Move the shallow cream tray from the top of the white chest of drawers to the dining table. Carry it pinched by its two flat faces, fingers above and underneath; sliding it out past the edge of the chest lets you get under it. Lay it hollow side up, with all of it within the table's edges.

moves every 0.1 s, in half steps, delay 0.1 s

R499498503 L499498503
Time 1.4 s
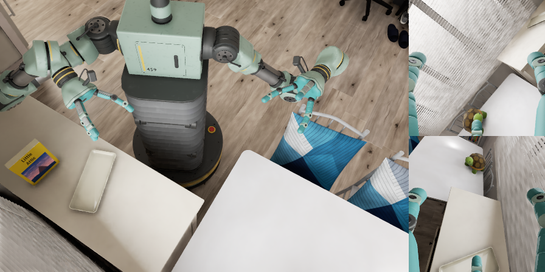C561 R433675349561550439429502430142t500418647i571541647m429541647e343689386 L563676364431507428434535566142t500582647i571459647m429459647e595737430

R499494503 L499494503
R498484501e500488500 L499484503e500486500
R497468502e500474500 L498468501e500470500
R497454502e500458500 L497452502e499454498
R498442504e500448500 L498442504e502446496
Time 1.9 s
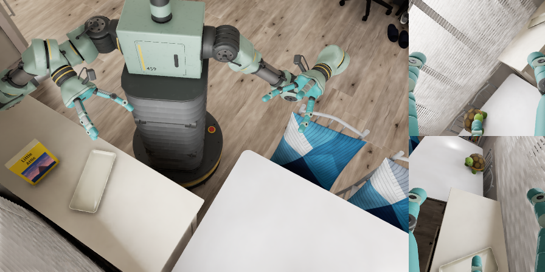C561 R433671349561550439429502430142t500418647i571541647m429541647e343685386 L564672364431507428434535566142t500582647i571459647m429459647e595732429

R499438503e501444497 L498438504e505442497
R499440503e501444497 L499438503e505442497
R499446503e502450499 L498444501e502446499
R499446503e500450500 L498446501e501448497
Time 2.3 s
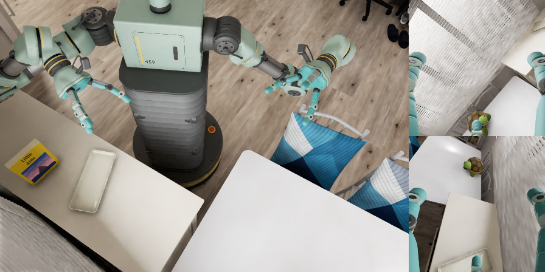C561 R433661349561550439429502430142t500418647i571541647m429541647e343674386 L563661364431507428434535566142t500582647i571459647m429459647e596722429

R499450503e500454500 L499450503e497454499
R499450503e500454500 L499448503e500452500
R498452504e498456501 L499450503e498454501
R497448502e500454500 L497448502e500450500
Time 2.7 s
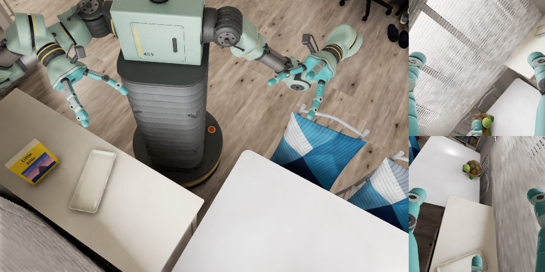C561 R433652349561550439429502430142t500418647i571541647m429541647e343665386 L564652364431507428434535566142t500582647i571459647m429459647e596713429

R497446502e500452500 L498448504e500450500
R498448501e500452500 L498448504e500450500
R499456503e499458503 L499456503e497456502
R499470503e498470504 L499468503e492468503
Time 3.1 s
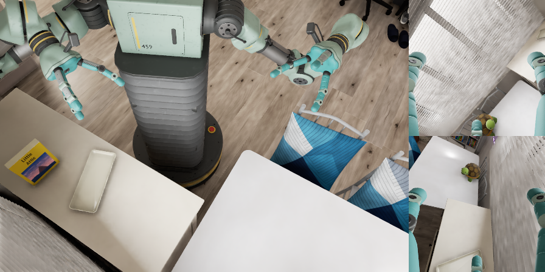C561 R433642349561550439429502430142t500418647i571541647m429541647e343657386 L563643364431507428434535566142t500582647i571459647m429459647e596704429

hold
hold
hold
hold
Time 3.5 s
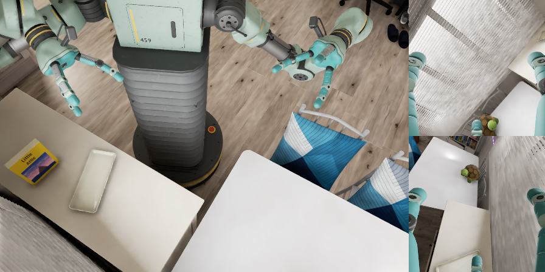C561 R433640349561550439429502430142t500418647i571541647m429541647e343655387 L564641364431507428434535566142t500582647i571459647m429459647e594702430

hold
L493494504503504501500t500498500i498501500m502501500
L488490508507510503500t500490500i491505500m509505500
L479484511513522506500t500488500i490506500m510506500
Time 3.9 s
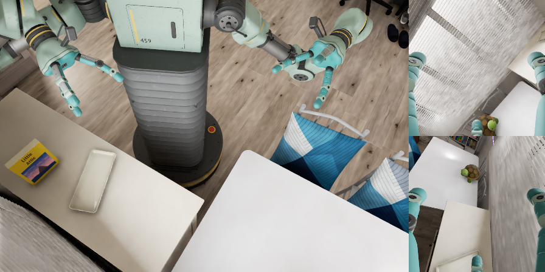C561 R433640349561550439429502430142t500418647i571541647m429541647e343655386 L563641364430508429434534567142t500580647i569460647m430460647e595701429

L472480516520532509500t500490500i490506500m510506500
L464472521529542512500t500493500i491505500m509505500
L456466528536550515500t500494500i490506500m510506500
L452460533540556517500t500495500i490506500m510506500
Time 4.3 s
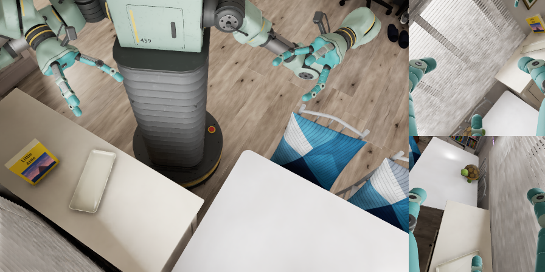C561 R433640349561550439429502430142t500418647i571541647m429541647e343655386 L558638367417512446449520584115t500567647i556467647m444467647e600693425

L449458535542558521500t500494500i490505500m510505500
L447456532544558524500t500493500i490506500m510506500
L442456528545554526500t500492500i490506500m510506500
L435460518547550529500t500492500i490506500m510506500
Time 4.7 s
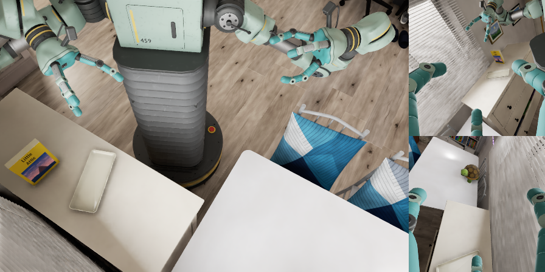C561 R433640349561550439429502430142t500418647i571541647m429541647e343655386 L548630374402509483482490598091t500559647i544474647m456474647e603684419

L430464509549546532500t500491500i490506500m510506500
L423468499553540535500t500491500i489506500m511506500e490502466
L418472491554536536500t500491500i489506500m511506500e484512465
L414478481559530536500t500488500i489506500m511506500
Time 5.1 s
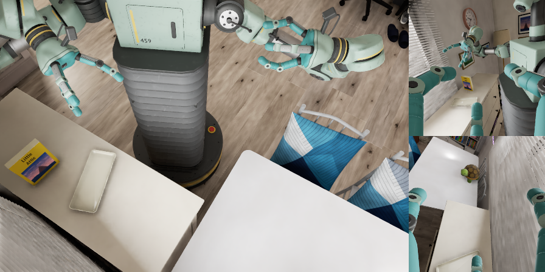C561 R433640349561550439429502430142t500418647i571541647m429541647e343654386 L535624375401491511514459590065t500548647i532481647m468481647e602683412

L412484474562524534500t500488500i495503500m505503500
L409490466566520529500t500487500i495503500m505503500
L407496460568516525500t500487500
L404504455572514520500t500496499i493504498m507504498
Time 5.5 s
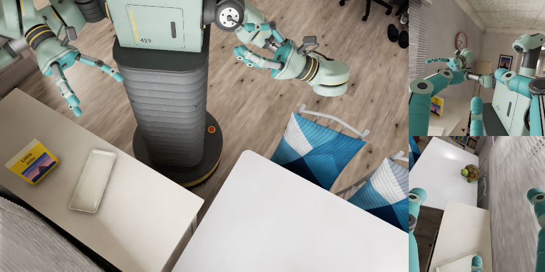C561 R433640349561550439429502430142t500418647i571541647m429541647e343654387 L520621370408465517537433564043t500533647i524486647m476486647e597688406

L404510450574512514500t500489496i483510493m517510493
L400522445574508507500t500495498i496503498m504503498
L398534442573504503500t500489497i491505496m509505496
L396548438570500498500t500502502i509495503m491495503
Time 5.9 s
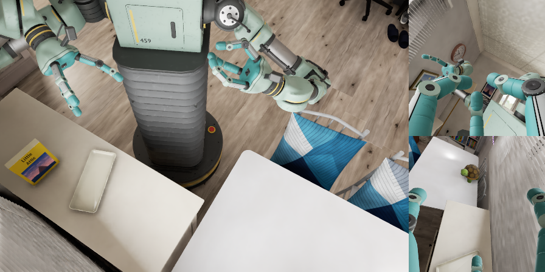C561 R433640349561550439429502430142t500418647i571541647m429541647e343654387 L504622361412453507547417530019t500523644i513493643m487493643e594691400

L398560437564496492500i508495503m492495503
L399574439558492486500
L401586442550488482500
L404596450539484480500
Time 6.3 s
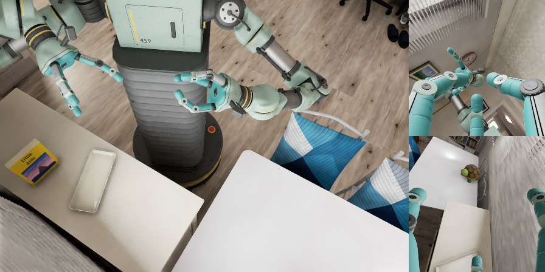C561 R433640349561550439429502430142t500418647i571541647m429541647e343654387 L485633349411457488544411493031t500525646i520488646m480488646e590689392

L405602459530480476500
L406606472522480471500
L407610481515480469500e456466428
L408612490510482467500
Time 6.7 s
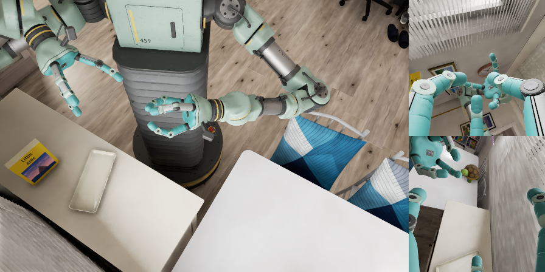C561 R433640349561550439429502430142t500418647i571541647m429541647e343654387 L465654340408476469532408476033t500525646i521488646m479488646e584681378

L405614497509484466500
R499496503 L403612505507486462500
L404612510507486460500
L405612516511486457500
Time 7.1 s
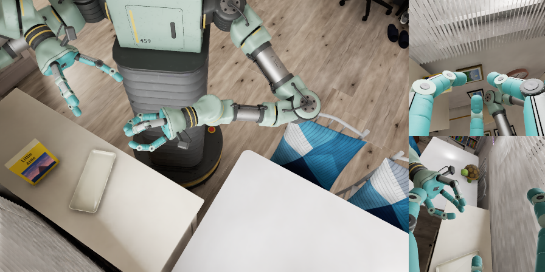C561 R433640349561550439429502430142t500418647i571541647m429541647e343654387 L448676339409497459515405474033t500525646i521488646m479488646e569681365

L407612517512488456500
L408614519515488453500
L410614520517486449500
L413610520522482445500
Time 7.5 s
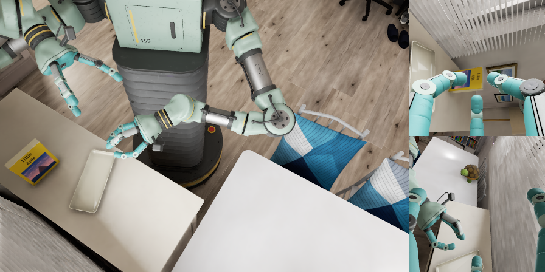C561 R433640349561550439429502430142t500418647i571541647m429541647e343654387 L431698342415525453491406466033t500525646i521488646m479488646e546682354

L417604523526478440500
L424594525528476439500
L431584533528474439500
L445572533525476446500
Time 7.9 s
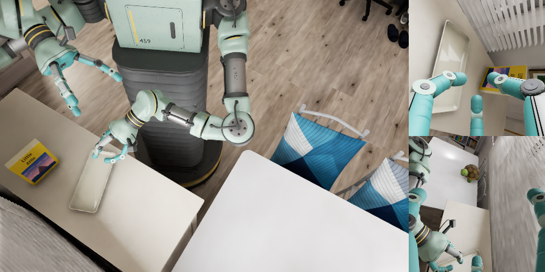C561 R432640349561550439429503430142t500418647i571541647m429541647e343654387 L416718345437560450465421450033t500525646i521488646m479488646e515679350

L457562533520480454500
L473550525514484467500
L484538520509490477500
L493526512505494490500
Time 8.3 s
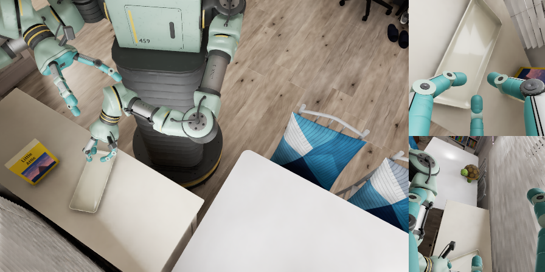C561 R432640349562550439429502430142t500418647i571541647m429541647e343654386 L409730350462579452453439437033t500525646i521488646m479488646e495677353

L500518507
L502510503
L502502503500500500500
L501498502
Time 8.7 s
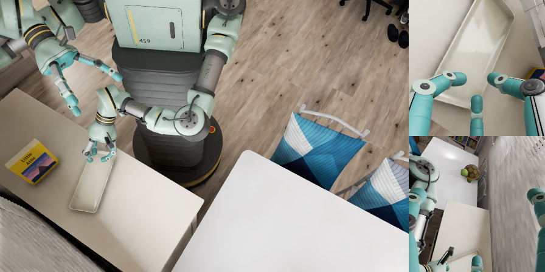C561 R433640349562550439429502430142t500418647i571541647m429541647e343654386 L408733351465581453452441435033t500525646i521488646m479488646e494678354

hold
hold
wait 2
L504496502
L505494504
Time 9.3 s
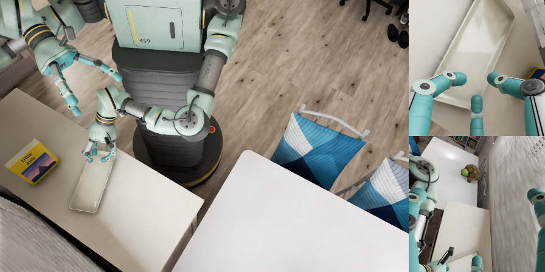C561 R432640349562550439429503430142t500418647i571541647m429541647e343654386 L408733351465581453452441435033t500525646i521488646m479488646e494678354

hold
hold
hold
L501502502
L501510502498500501500
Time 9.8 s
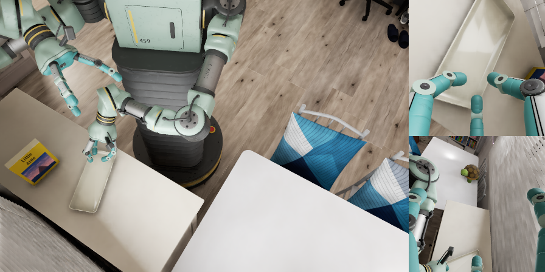C561 R433640349562550439429503430142t500418647i571541647m429541647e343654386 L409733352465581453452441435033t500525646i521488646m479488646e494678354

L500520504
L502526506497500502500
L506526506498504501500
L516520502498508501500
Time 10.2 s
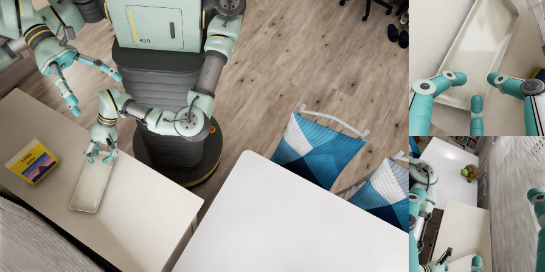C561 R433640349562550439429503430142t500418647i571541647m429541647e343654386 L408737352465580452452440436033t500525646i521488646m479488646e494681355

L532514498500516500500
L549506499500526500500
L567502497500534500500
L578502495500540500500i501498501
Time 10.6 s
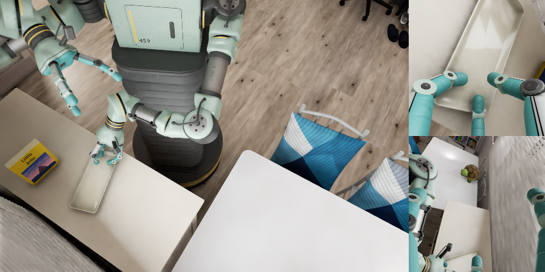C561 R432640349562550439429502430142t500418647i571541647m429541647e343654386 L415739352458580457444440443032t500525646i521489646m478490646e505681352

L585502495500544500500i502498501m501496501
L588502493500546500500
L591500494500544500500i502497501m501495501
L591500494500542500500e619466500
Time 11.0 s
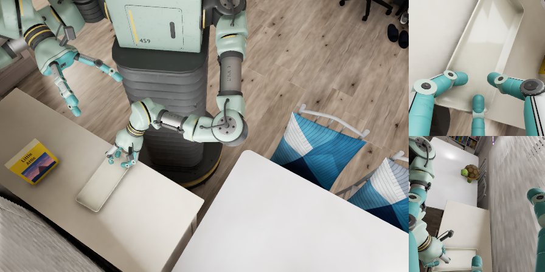C561 R433640349562550439429503430142t500418647i571541647m429541647e343654386 L430739351448580470431440460032t500525646i521489646m478490646e526675348

L591498494500542500500i502496501m500494501
L591498494500540500500m500494501
L591496494500538500500
L589496495500536500500
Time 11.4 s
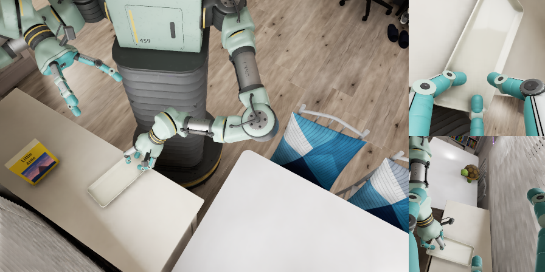C561 R433640349562550439429502430142t500418647i571541647m429541647e343654387 L446739350442580484423440478034t500525646i522487647m479488647e545667349

L581494496500532500500
L572494497500526500500
L553490497498518501500m499497500
L535484499498512501500i499501500m499499500
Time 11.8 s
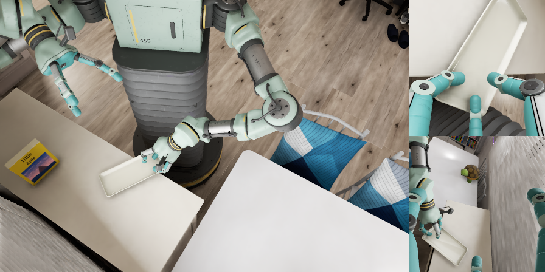C561 R433640349562550439429503430142t500418647i571541647m429541647e343654387 L459738349440580494420440492036t500525646i523486647m479484647e555656351

L518476502499504503500
L512472507499498506500t500504500i502500500m496501500
L514476515498490511500
L520482520495484515500
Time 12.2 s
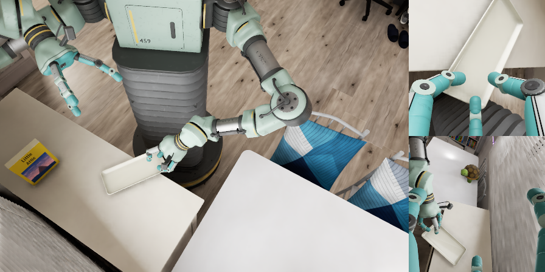C561 R433640349562550439429503430142t500418647i571541647m429541647e343654387 L461734349438578493423437493040t500528647i524486647m476485647e560654353

L527492528492476522500
L534500530491470527500
L537506531491468530500
L537506531489468531500
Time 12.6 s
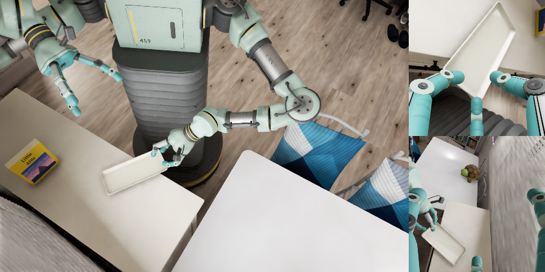C561 R433640349562550439429502430142t500418647i571541647m429541647e343654387 L466733353430569481433428485042t500529647i525486647m475485647e571667362

L535506532488468529500
L533506533490468528500
L531506530491470527500
L528506525492474524500
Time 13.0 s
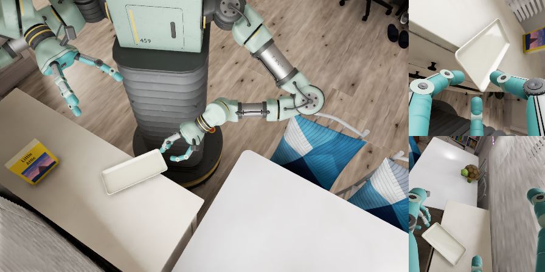C561 R433640349562550439429502430142t500418647i571541647m429541647e343654387 L472734358425554462450416478042t500529647i525486647m475485647e584686381

L520504520493480519500
L513502513493488512500
L507500507496494505500
hold
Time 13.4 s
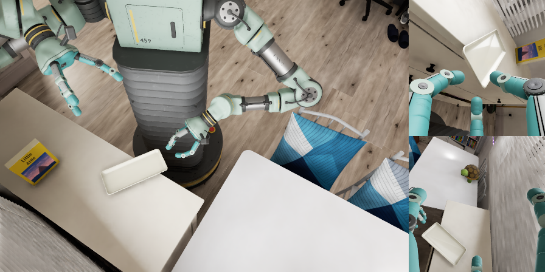C561 R433640349561550439429502430142t500418647i571541647m429541647e343654387 L476735361425544451463410477042t500529647i525486647m475485647e589696397

L499498503
hold
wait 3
L498498501
L497498502
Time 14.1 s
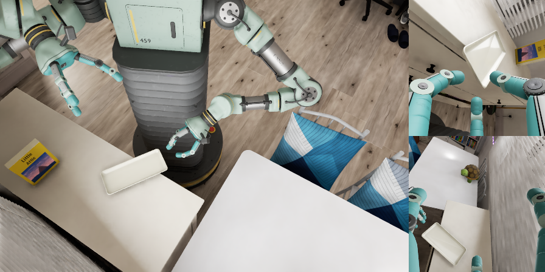C561 R433640349561550439429502430142t500418647i571541647m429541647e343654387 L476735361425544451463410476042t500529647i525486647m475485647e588696397

hold
hold
hold
L500502500498500504500
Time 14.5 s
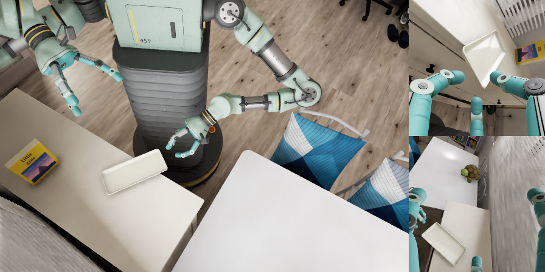C561 R433640349561550439429502430142t500418647i571541647m429541647e343654387 L475735361425544451463410476042t500529647i525486647m475485647e588696397

L500506500495502508500
L499514498493504514500
L498520497488506522500
L500528496484510527500
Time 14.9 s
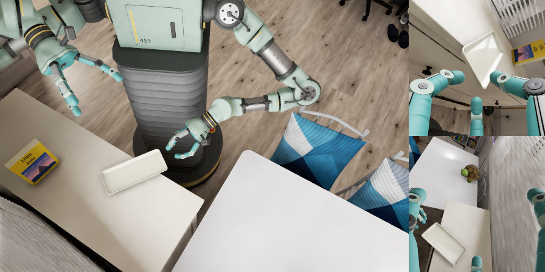C561 R433640349561550439429502430142t500418647i571541647m429541647e343654387 L475737360420536451470407481042t500529647i525486647m475485647e589699402

L498532497483512530500
L496534498484512527500
L495534496486510526500
L494530494486508523500
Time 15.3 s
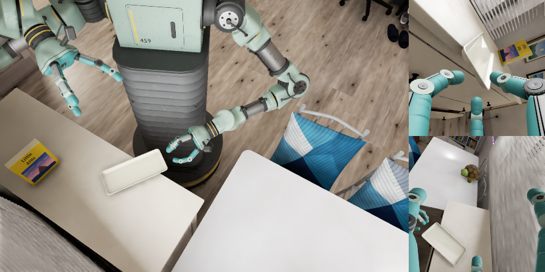C561 R433640349561550439429502430142t500418647i571541647m429541647e343654387 L473743359412516455486401492042t500529647i525486647m475485647e582714422

L489524490489504519500e422572574
L476514485491502513500e439546523
L463504479495502508500
L457500478
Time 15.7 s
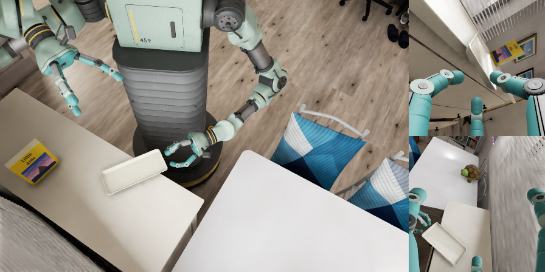C561 R433640349562550439429502430142t500418647i571541647m429541647e343654387 L470746357410506457495400497042t500529647i525486647m475485647e570725431

L455498479
L460496483t500495500i495503499m505503499
L468496487
L480498491t500495500i495503500m505503500
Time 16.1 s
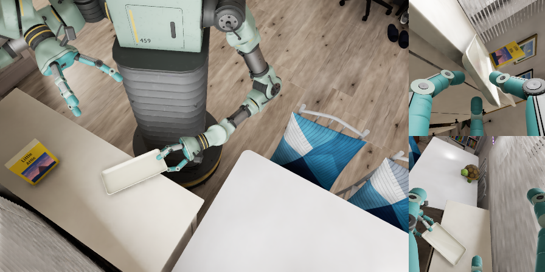C561 R433640349562550439429502430142t500418647i571541647m429541647e343654387 L462746353410505457495400498035t500525647i521488647m478487647e565727425

L488498496t500495500i496503500m504503500
Lt500495500i496502500m504503500
Lt500495500i495503500m504503500
Lt500495500i495502500m504503500
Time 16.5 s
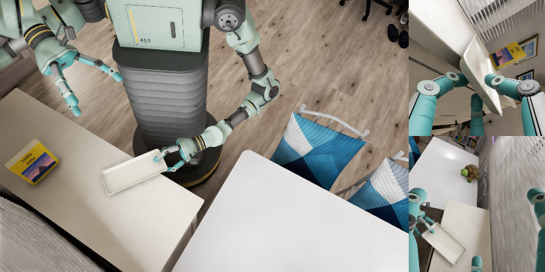C561 R433640349561550439429502430142t500418647i571541647m429541647e343654387 L461746352410505457495400498023t500519647i517490647m482490647e564727424

Lt500495500i495503500m504502500
Lt500495500i495503500m505502500
Lt500495500i495503500m505502500
Lt500495500i495503500m505503500
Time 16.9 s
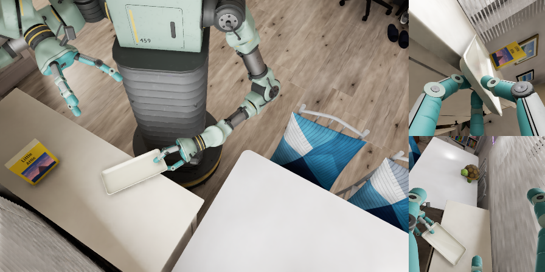C561 R433640349561550439429502430142t500418647i571541647m429541647e343654387 L461746352410505457495400498011t500514647i511494647m487492647e564727424

Lt500500499i495503500m505503500
Lt500501500i495503500m505503500
Li495503500m505503500
L501498502t500499500i498502499
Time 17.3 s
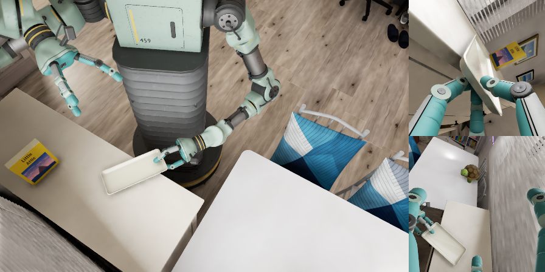C561 R433640349561550439429502430142t500418647i571541647m429541647e343654387 L461746352410505457495400498005t500514647i507496648m492495647e565727424

Lt500489495i487508491m512507492
Lt500480489i476514480m523513481
Lt500474483i469518470m530517471
Li470517472m529516473
Li469517472
Lm529516474
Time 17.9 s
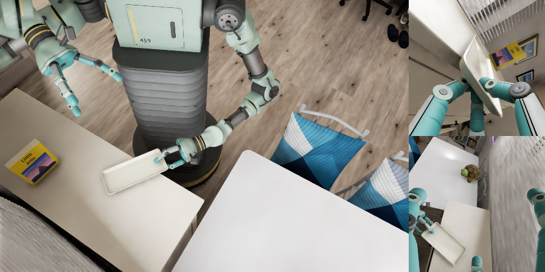C561 R433640349561550439429502430142t500418647i571541647m429541647e343654387 L461746352410505457495400498000t500511645i505498646m495497646e564727424

L501494502t500476485
L501488502498500501500
L501472502498500504500
L501454502495500508500
L501434502495500510500
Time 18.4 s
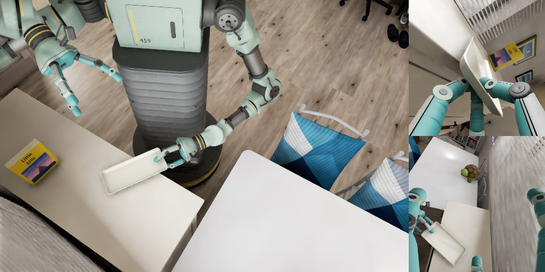C561 R433640349562550439429502430142t500418647i571541647m429541647e343654387 L461742352410503457497400499000t500511646i505497646m495497646e565727424

L501420502494500513500
L501418502493500514500
L501424502493500514500i470518472
L501442502495500510500
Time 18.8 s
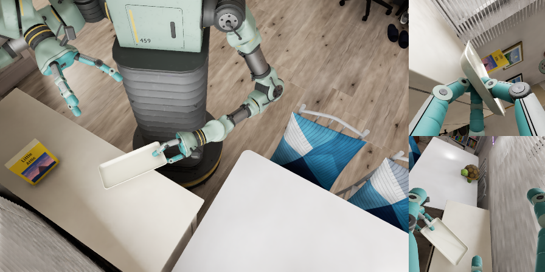C561 R433640349562550439429502430142t500418647i571541647m429541647e343654387 L461729352410495457505400502000t500511646i505497646m495497646e568725423

L501460502497500507500
L499478503498500504500
hold
hold
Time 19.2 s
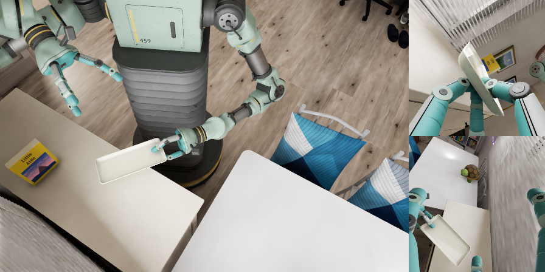C561 R433640349562550439429502430142t500418647i571541647m429541647e343654387 L461724352410492457507400504000t500511646i505497646m495497646e569725422

hold
L512496500499498503500
L524496496498494501500
L543498493498490501500
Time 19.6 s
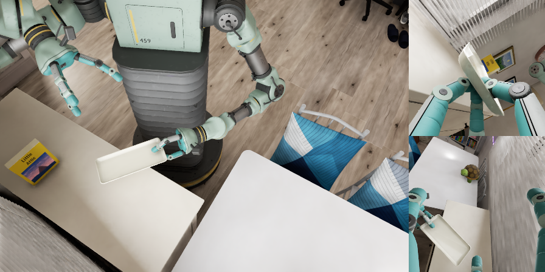C561 R433640349562550439429502430142t500418647i571541647m429541647e343654387 L463724352411491456508400504000t500511646i505497646m495497646e569725423

L563498490500484500500
L588496489500478500500
L608496490500472500500
L620496494500470500500
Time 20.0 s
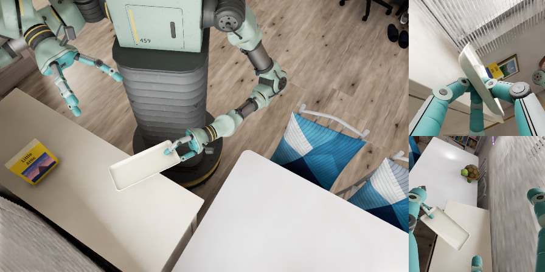C561 R433640349562550439429502430142t500418647i571541647m429541647e343654387 L477724349417492445506400504000t500511646i505497646m495497646e573723434

L626496500500466500500
L626496507500466500500
L626498514500464500500
L626498521500462500500
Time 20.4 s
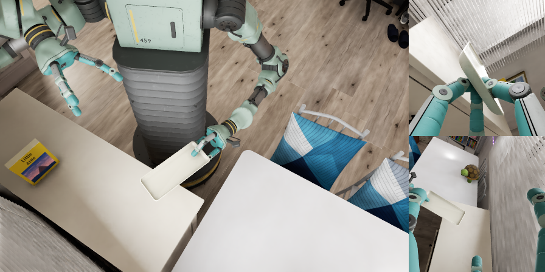C561 R433640349562550439429502430142t500418647i571541647m429541647e343655387 L500724349430494429504400505000t500511646i505497646m495497646e575720453

L623498528501462502500
L620502535500460500500
L617508541500460500500e449488602
L611522547500460500500e431494597
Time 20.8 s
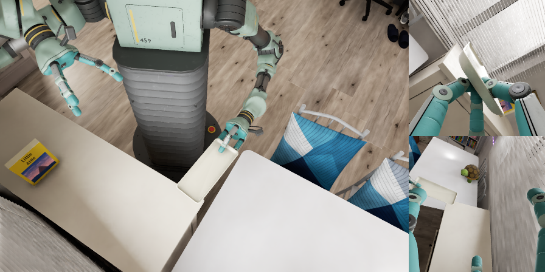C561 R433640349562550439429502430142t500418647i571541647m429541647e343655387 L523725354449495414502400504000t500511646i505497646m495497646e569717472

L605536549498462501500e416502583
L595554551498464501500e396514567
L585568550498466501500e393520548
L575584549499470503500e395526529
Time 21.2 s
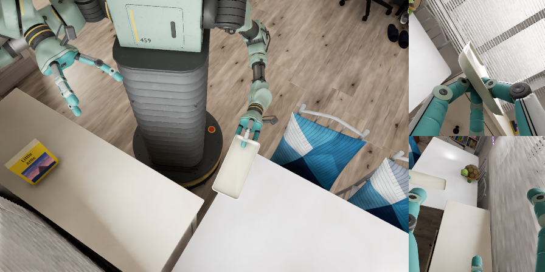C561 R433640349562550439429502430142t500418647i571541647m429541647e343655387 L542734363469495405501400505000t500511646i505497646m495497646e553717486

L567594549498472501500
L560600549498472501500
L557602551500474500500
L552602552500474500500
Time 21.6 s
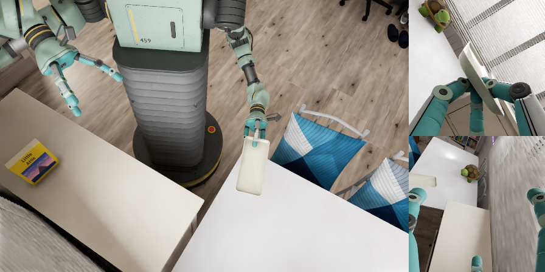C561 R433640349561550439429502430142t500418647i571541647m429541647e343655386 L554752371486495401501400505000t500511646i505497646m495497646e537723487

L552602555500474500500
L547600555500474500500
L543598556501474502500
L537590550503478501500
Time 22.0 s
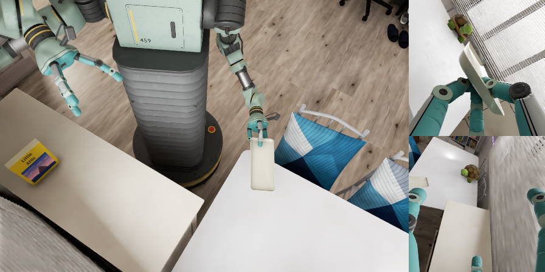C561 R433640349562550439429502430142t500418647i571541647m429541647e343655386 L563770381502495400500400505000t500511646i505497646m495497646e529727481

L529582541506482501500
L521568529507488500500
L512556518510492501500
L507542510508496502500
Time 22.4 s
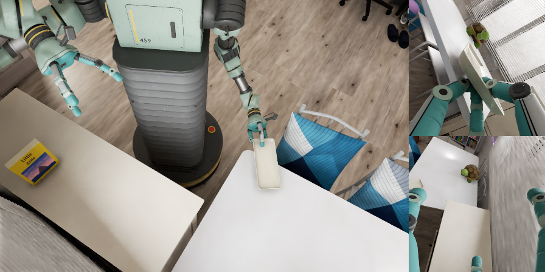C561 R433640349562550439429502430142t500418647i571541647m429541647e343655386 L568784387511500401500400500000t500511646i505497646m495497646e528730475

L503530505507498500500
L501518502
L500510500
hold
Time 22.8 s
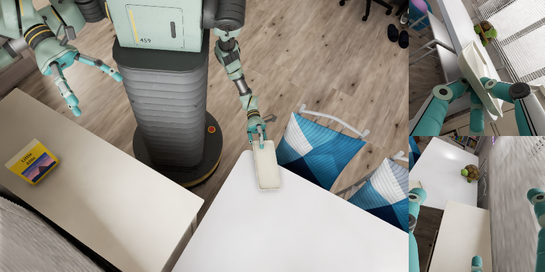C561 R433640349561550439429502430142t500418647i571541647m429541647e343655386 L568789388512503401500400497000t500511646i505497646m495497646e529731474

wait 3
L501500502
L501502502
L501504502t500481489i476514481m523513482
Lt500493497i491505495m508505495
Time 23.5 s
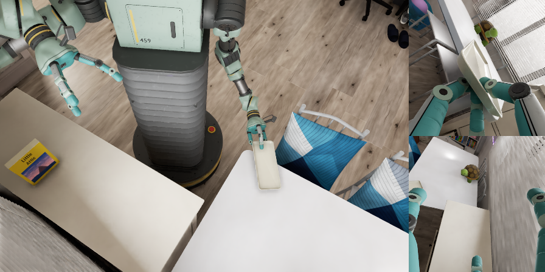C561 R433640349561550439429502430142t500418647i571541647m429541647e343655386 L568790388512503401500400497000t500511646i505497646m495497646e529732473

L500502500t500501500i501500500m499500500
L500500500t500502500i502499500m498499500
Lt500503499i503499499m498499499
Lt500504499i503499499m497499499
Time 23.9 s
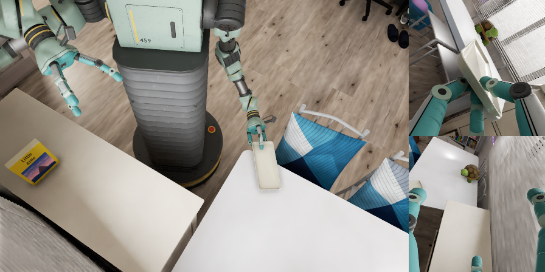C561 R433640349561550439429502430142t500418647i571541647m429541647e343655386 L568790387512503401500400497004t500513646i507495647m493495646e529732472

Lt500512500i514492499m487493500
L501500502t500512501i519490499m482490500
L499500506503500501500t500507501i519490499m482490500
L498500516507500500500i508496501m492496501
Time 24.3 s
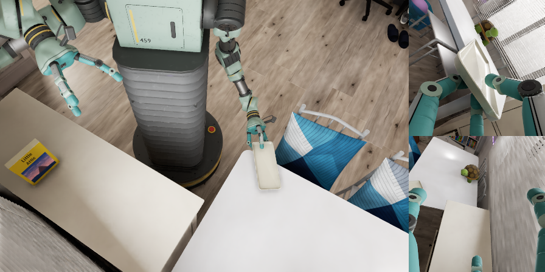C561 R433640349562550439429502430142t500418647i571541647m429541647e343655386 L568790387512503401500400497032t500525646i521488645m480488646e529732472

L497498528511500502500i500500501m500500501
L496496545518500502500i496502501
L494494554523500502500m503502500
L496490553530502502500
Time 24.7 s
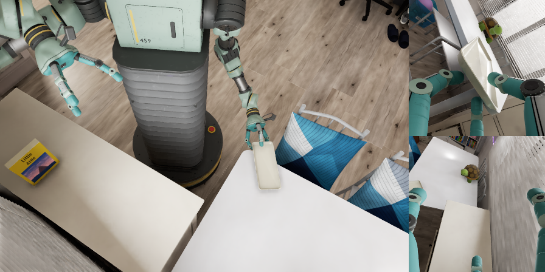C561 R433640349562550439429502430142t500418647i571541647m429541647e343655386 L567791393512512401501401488037t500526647i524486646m476486647e527728481

L500486540534504504500
L505480526538504504500
L508476512540506503500
L508474502543506503500
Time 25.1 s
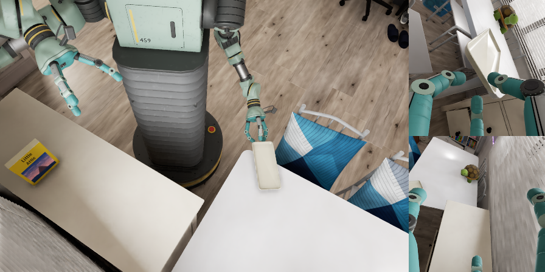C561 R433640349562550439429502430142t500418647i571541647m429541647e343655386 L567789400509533406503406467036t500526647i523487646m478487647e531718494

L509472499543506503500
L508474497538506504500
L508478497533506503500
L506484498525504503500
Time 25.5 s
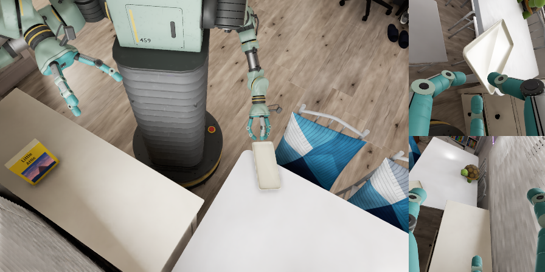C561 R433640349562550439429502430142t500418647i571541647m429541647e343655386 L568785399505556417502417444036t500526647i522487646m478487647e557704499

L506490501518502502500
L502494503510500501500
hold
hold
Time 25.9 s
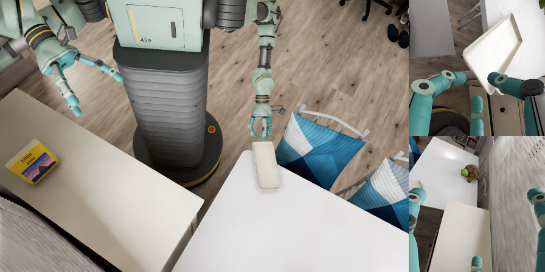C561 R433640348561550439429502430142t500418647i571541647m429541647e343655386 L569784399503564423503423436036t500526647i522487646m478487647e569698496

hold
hold
L500500496
L501500490
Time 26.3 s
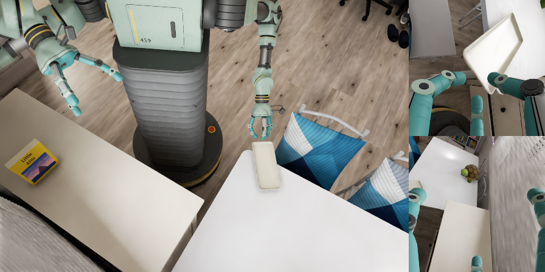C561 R433640349561550439429502430142t500418647i571541647m429541647e343655386 L569784399503564423502423436036t500526647i522487646m478487647e569698496

L502502477500498500500
L503502465
L502502448e526518459
L503500438
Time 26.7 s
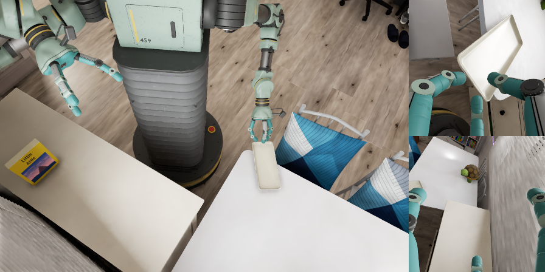C561 R433640349561550439429502430142t500418647i571541647m429541647e343655386 L569784393504564424503423436036t500526647i522487646m478487647e572700491

L504500428
L504498426
L505498423500498500500
L505496423
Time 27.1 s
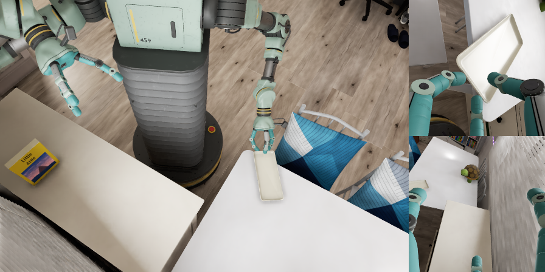C561 R433640349561550439429502430142t500418647i571541647m429541647e343655387 L570785382504564424503423436036t500526647i522487646m478487647e577703483

L505496423
L505496423
L506498427
L503498431
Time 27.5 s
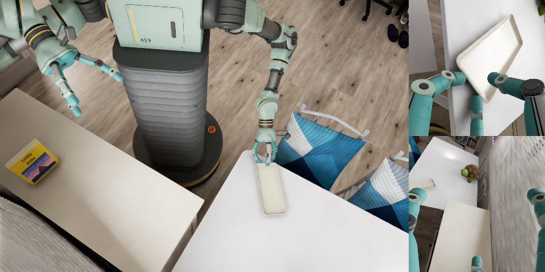C561 R433640349561550439429502430142t500418647i571541647m429541647e343655387 L571785366505564424504423436036t500526647i522487646m478487647e584707466

L504498443
L503496453
L500496471
L500496481
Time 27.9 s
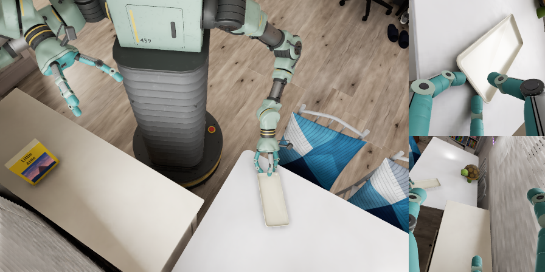C561 R433640349561550439429502430142t500418647i571541647m429541647e343655387 L571785356504564424504423436036t500526647i522487646m478487647e586708458

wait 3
R499498503
hold
hold
L498498501
hold
hold
L499490510
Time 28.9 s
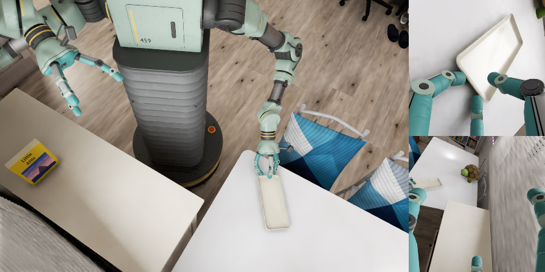C561 R433640349561550439429502430142t500418647i571541647m429541647e343655387 L571785355504564424504423436036t500526647i522487646m478487647e587708456

L499482520
L497466535
L495450548t500505500i504498500m496498500
L496430560t500513500i511494500m489494500e520448556
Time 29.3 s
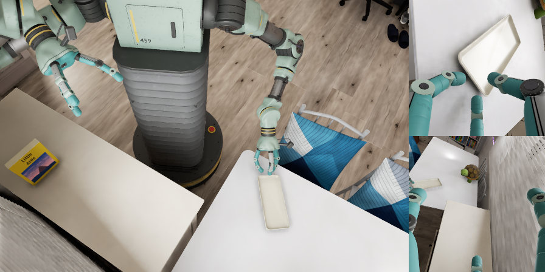C561 R433640349561550439429502430142t500418647i571541647m429541647e343655387 L571780360504565424504424436037t500527647i523486646m477487647e588704461

L497418562t500519500i516491500m484490500e522438560
L497416559m487492500
L496424550
L498442537
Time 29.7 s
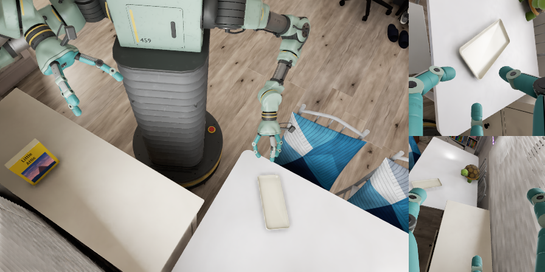C561 R433640349561550439429502430142t500418647i571541647m429541647e343655387 L570766371504565424504424436072t500545647i538478646m462478647e592692472

L496462524
L499480513
hold
L499496503i501500500
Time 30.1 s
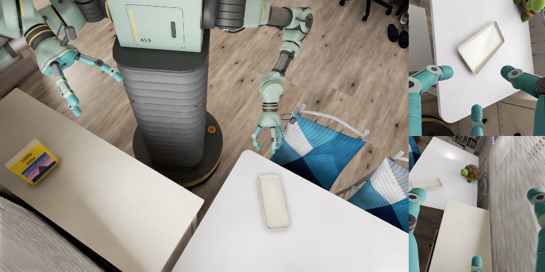C561 R433640349561550439429502430142t500418647i571541647m429541647e343655387 L570761374504564424504424436074t500545647i539477646m461477647e593688474

hold
hold
hold
hold
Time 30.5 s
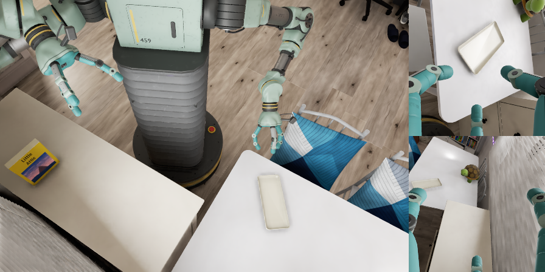C561 R433640349561550439429502430142t500418647i571541647m429541647e343655386 L570761374504564424504423436074t500545647i539478646m461477647e593688475

hold
hold
hold
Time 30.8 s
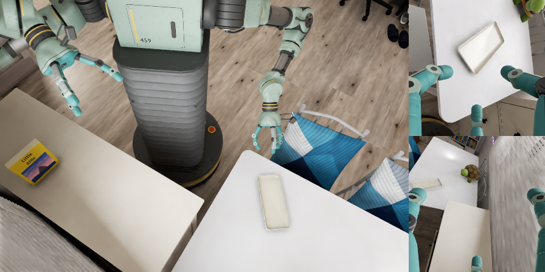C561 R433640349561550439429502430142t500418647i571541647m429541647e343655386 L570761374504564424504423436074t500545647i539478646m461477647e593688475

hold
hold
hold
hold
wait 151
done
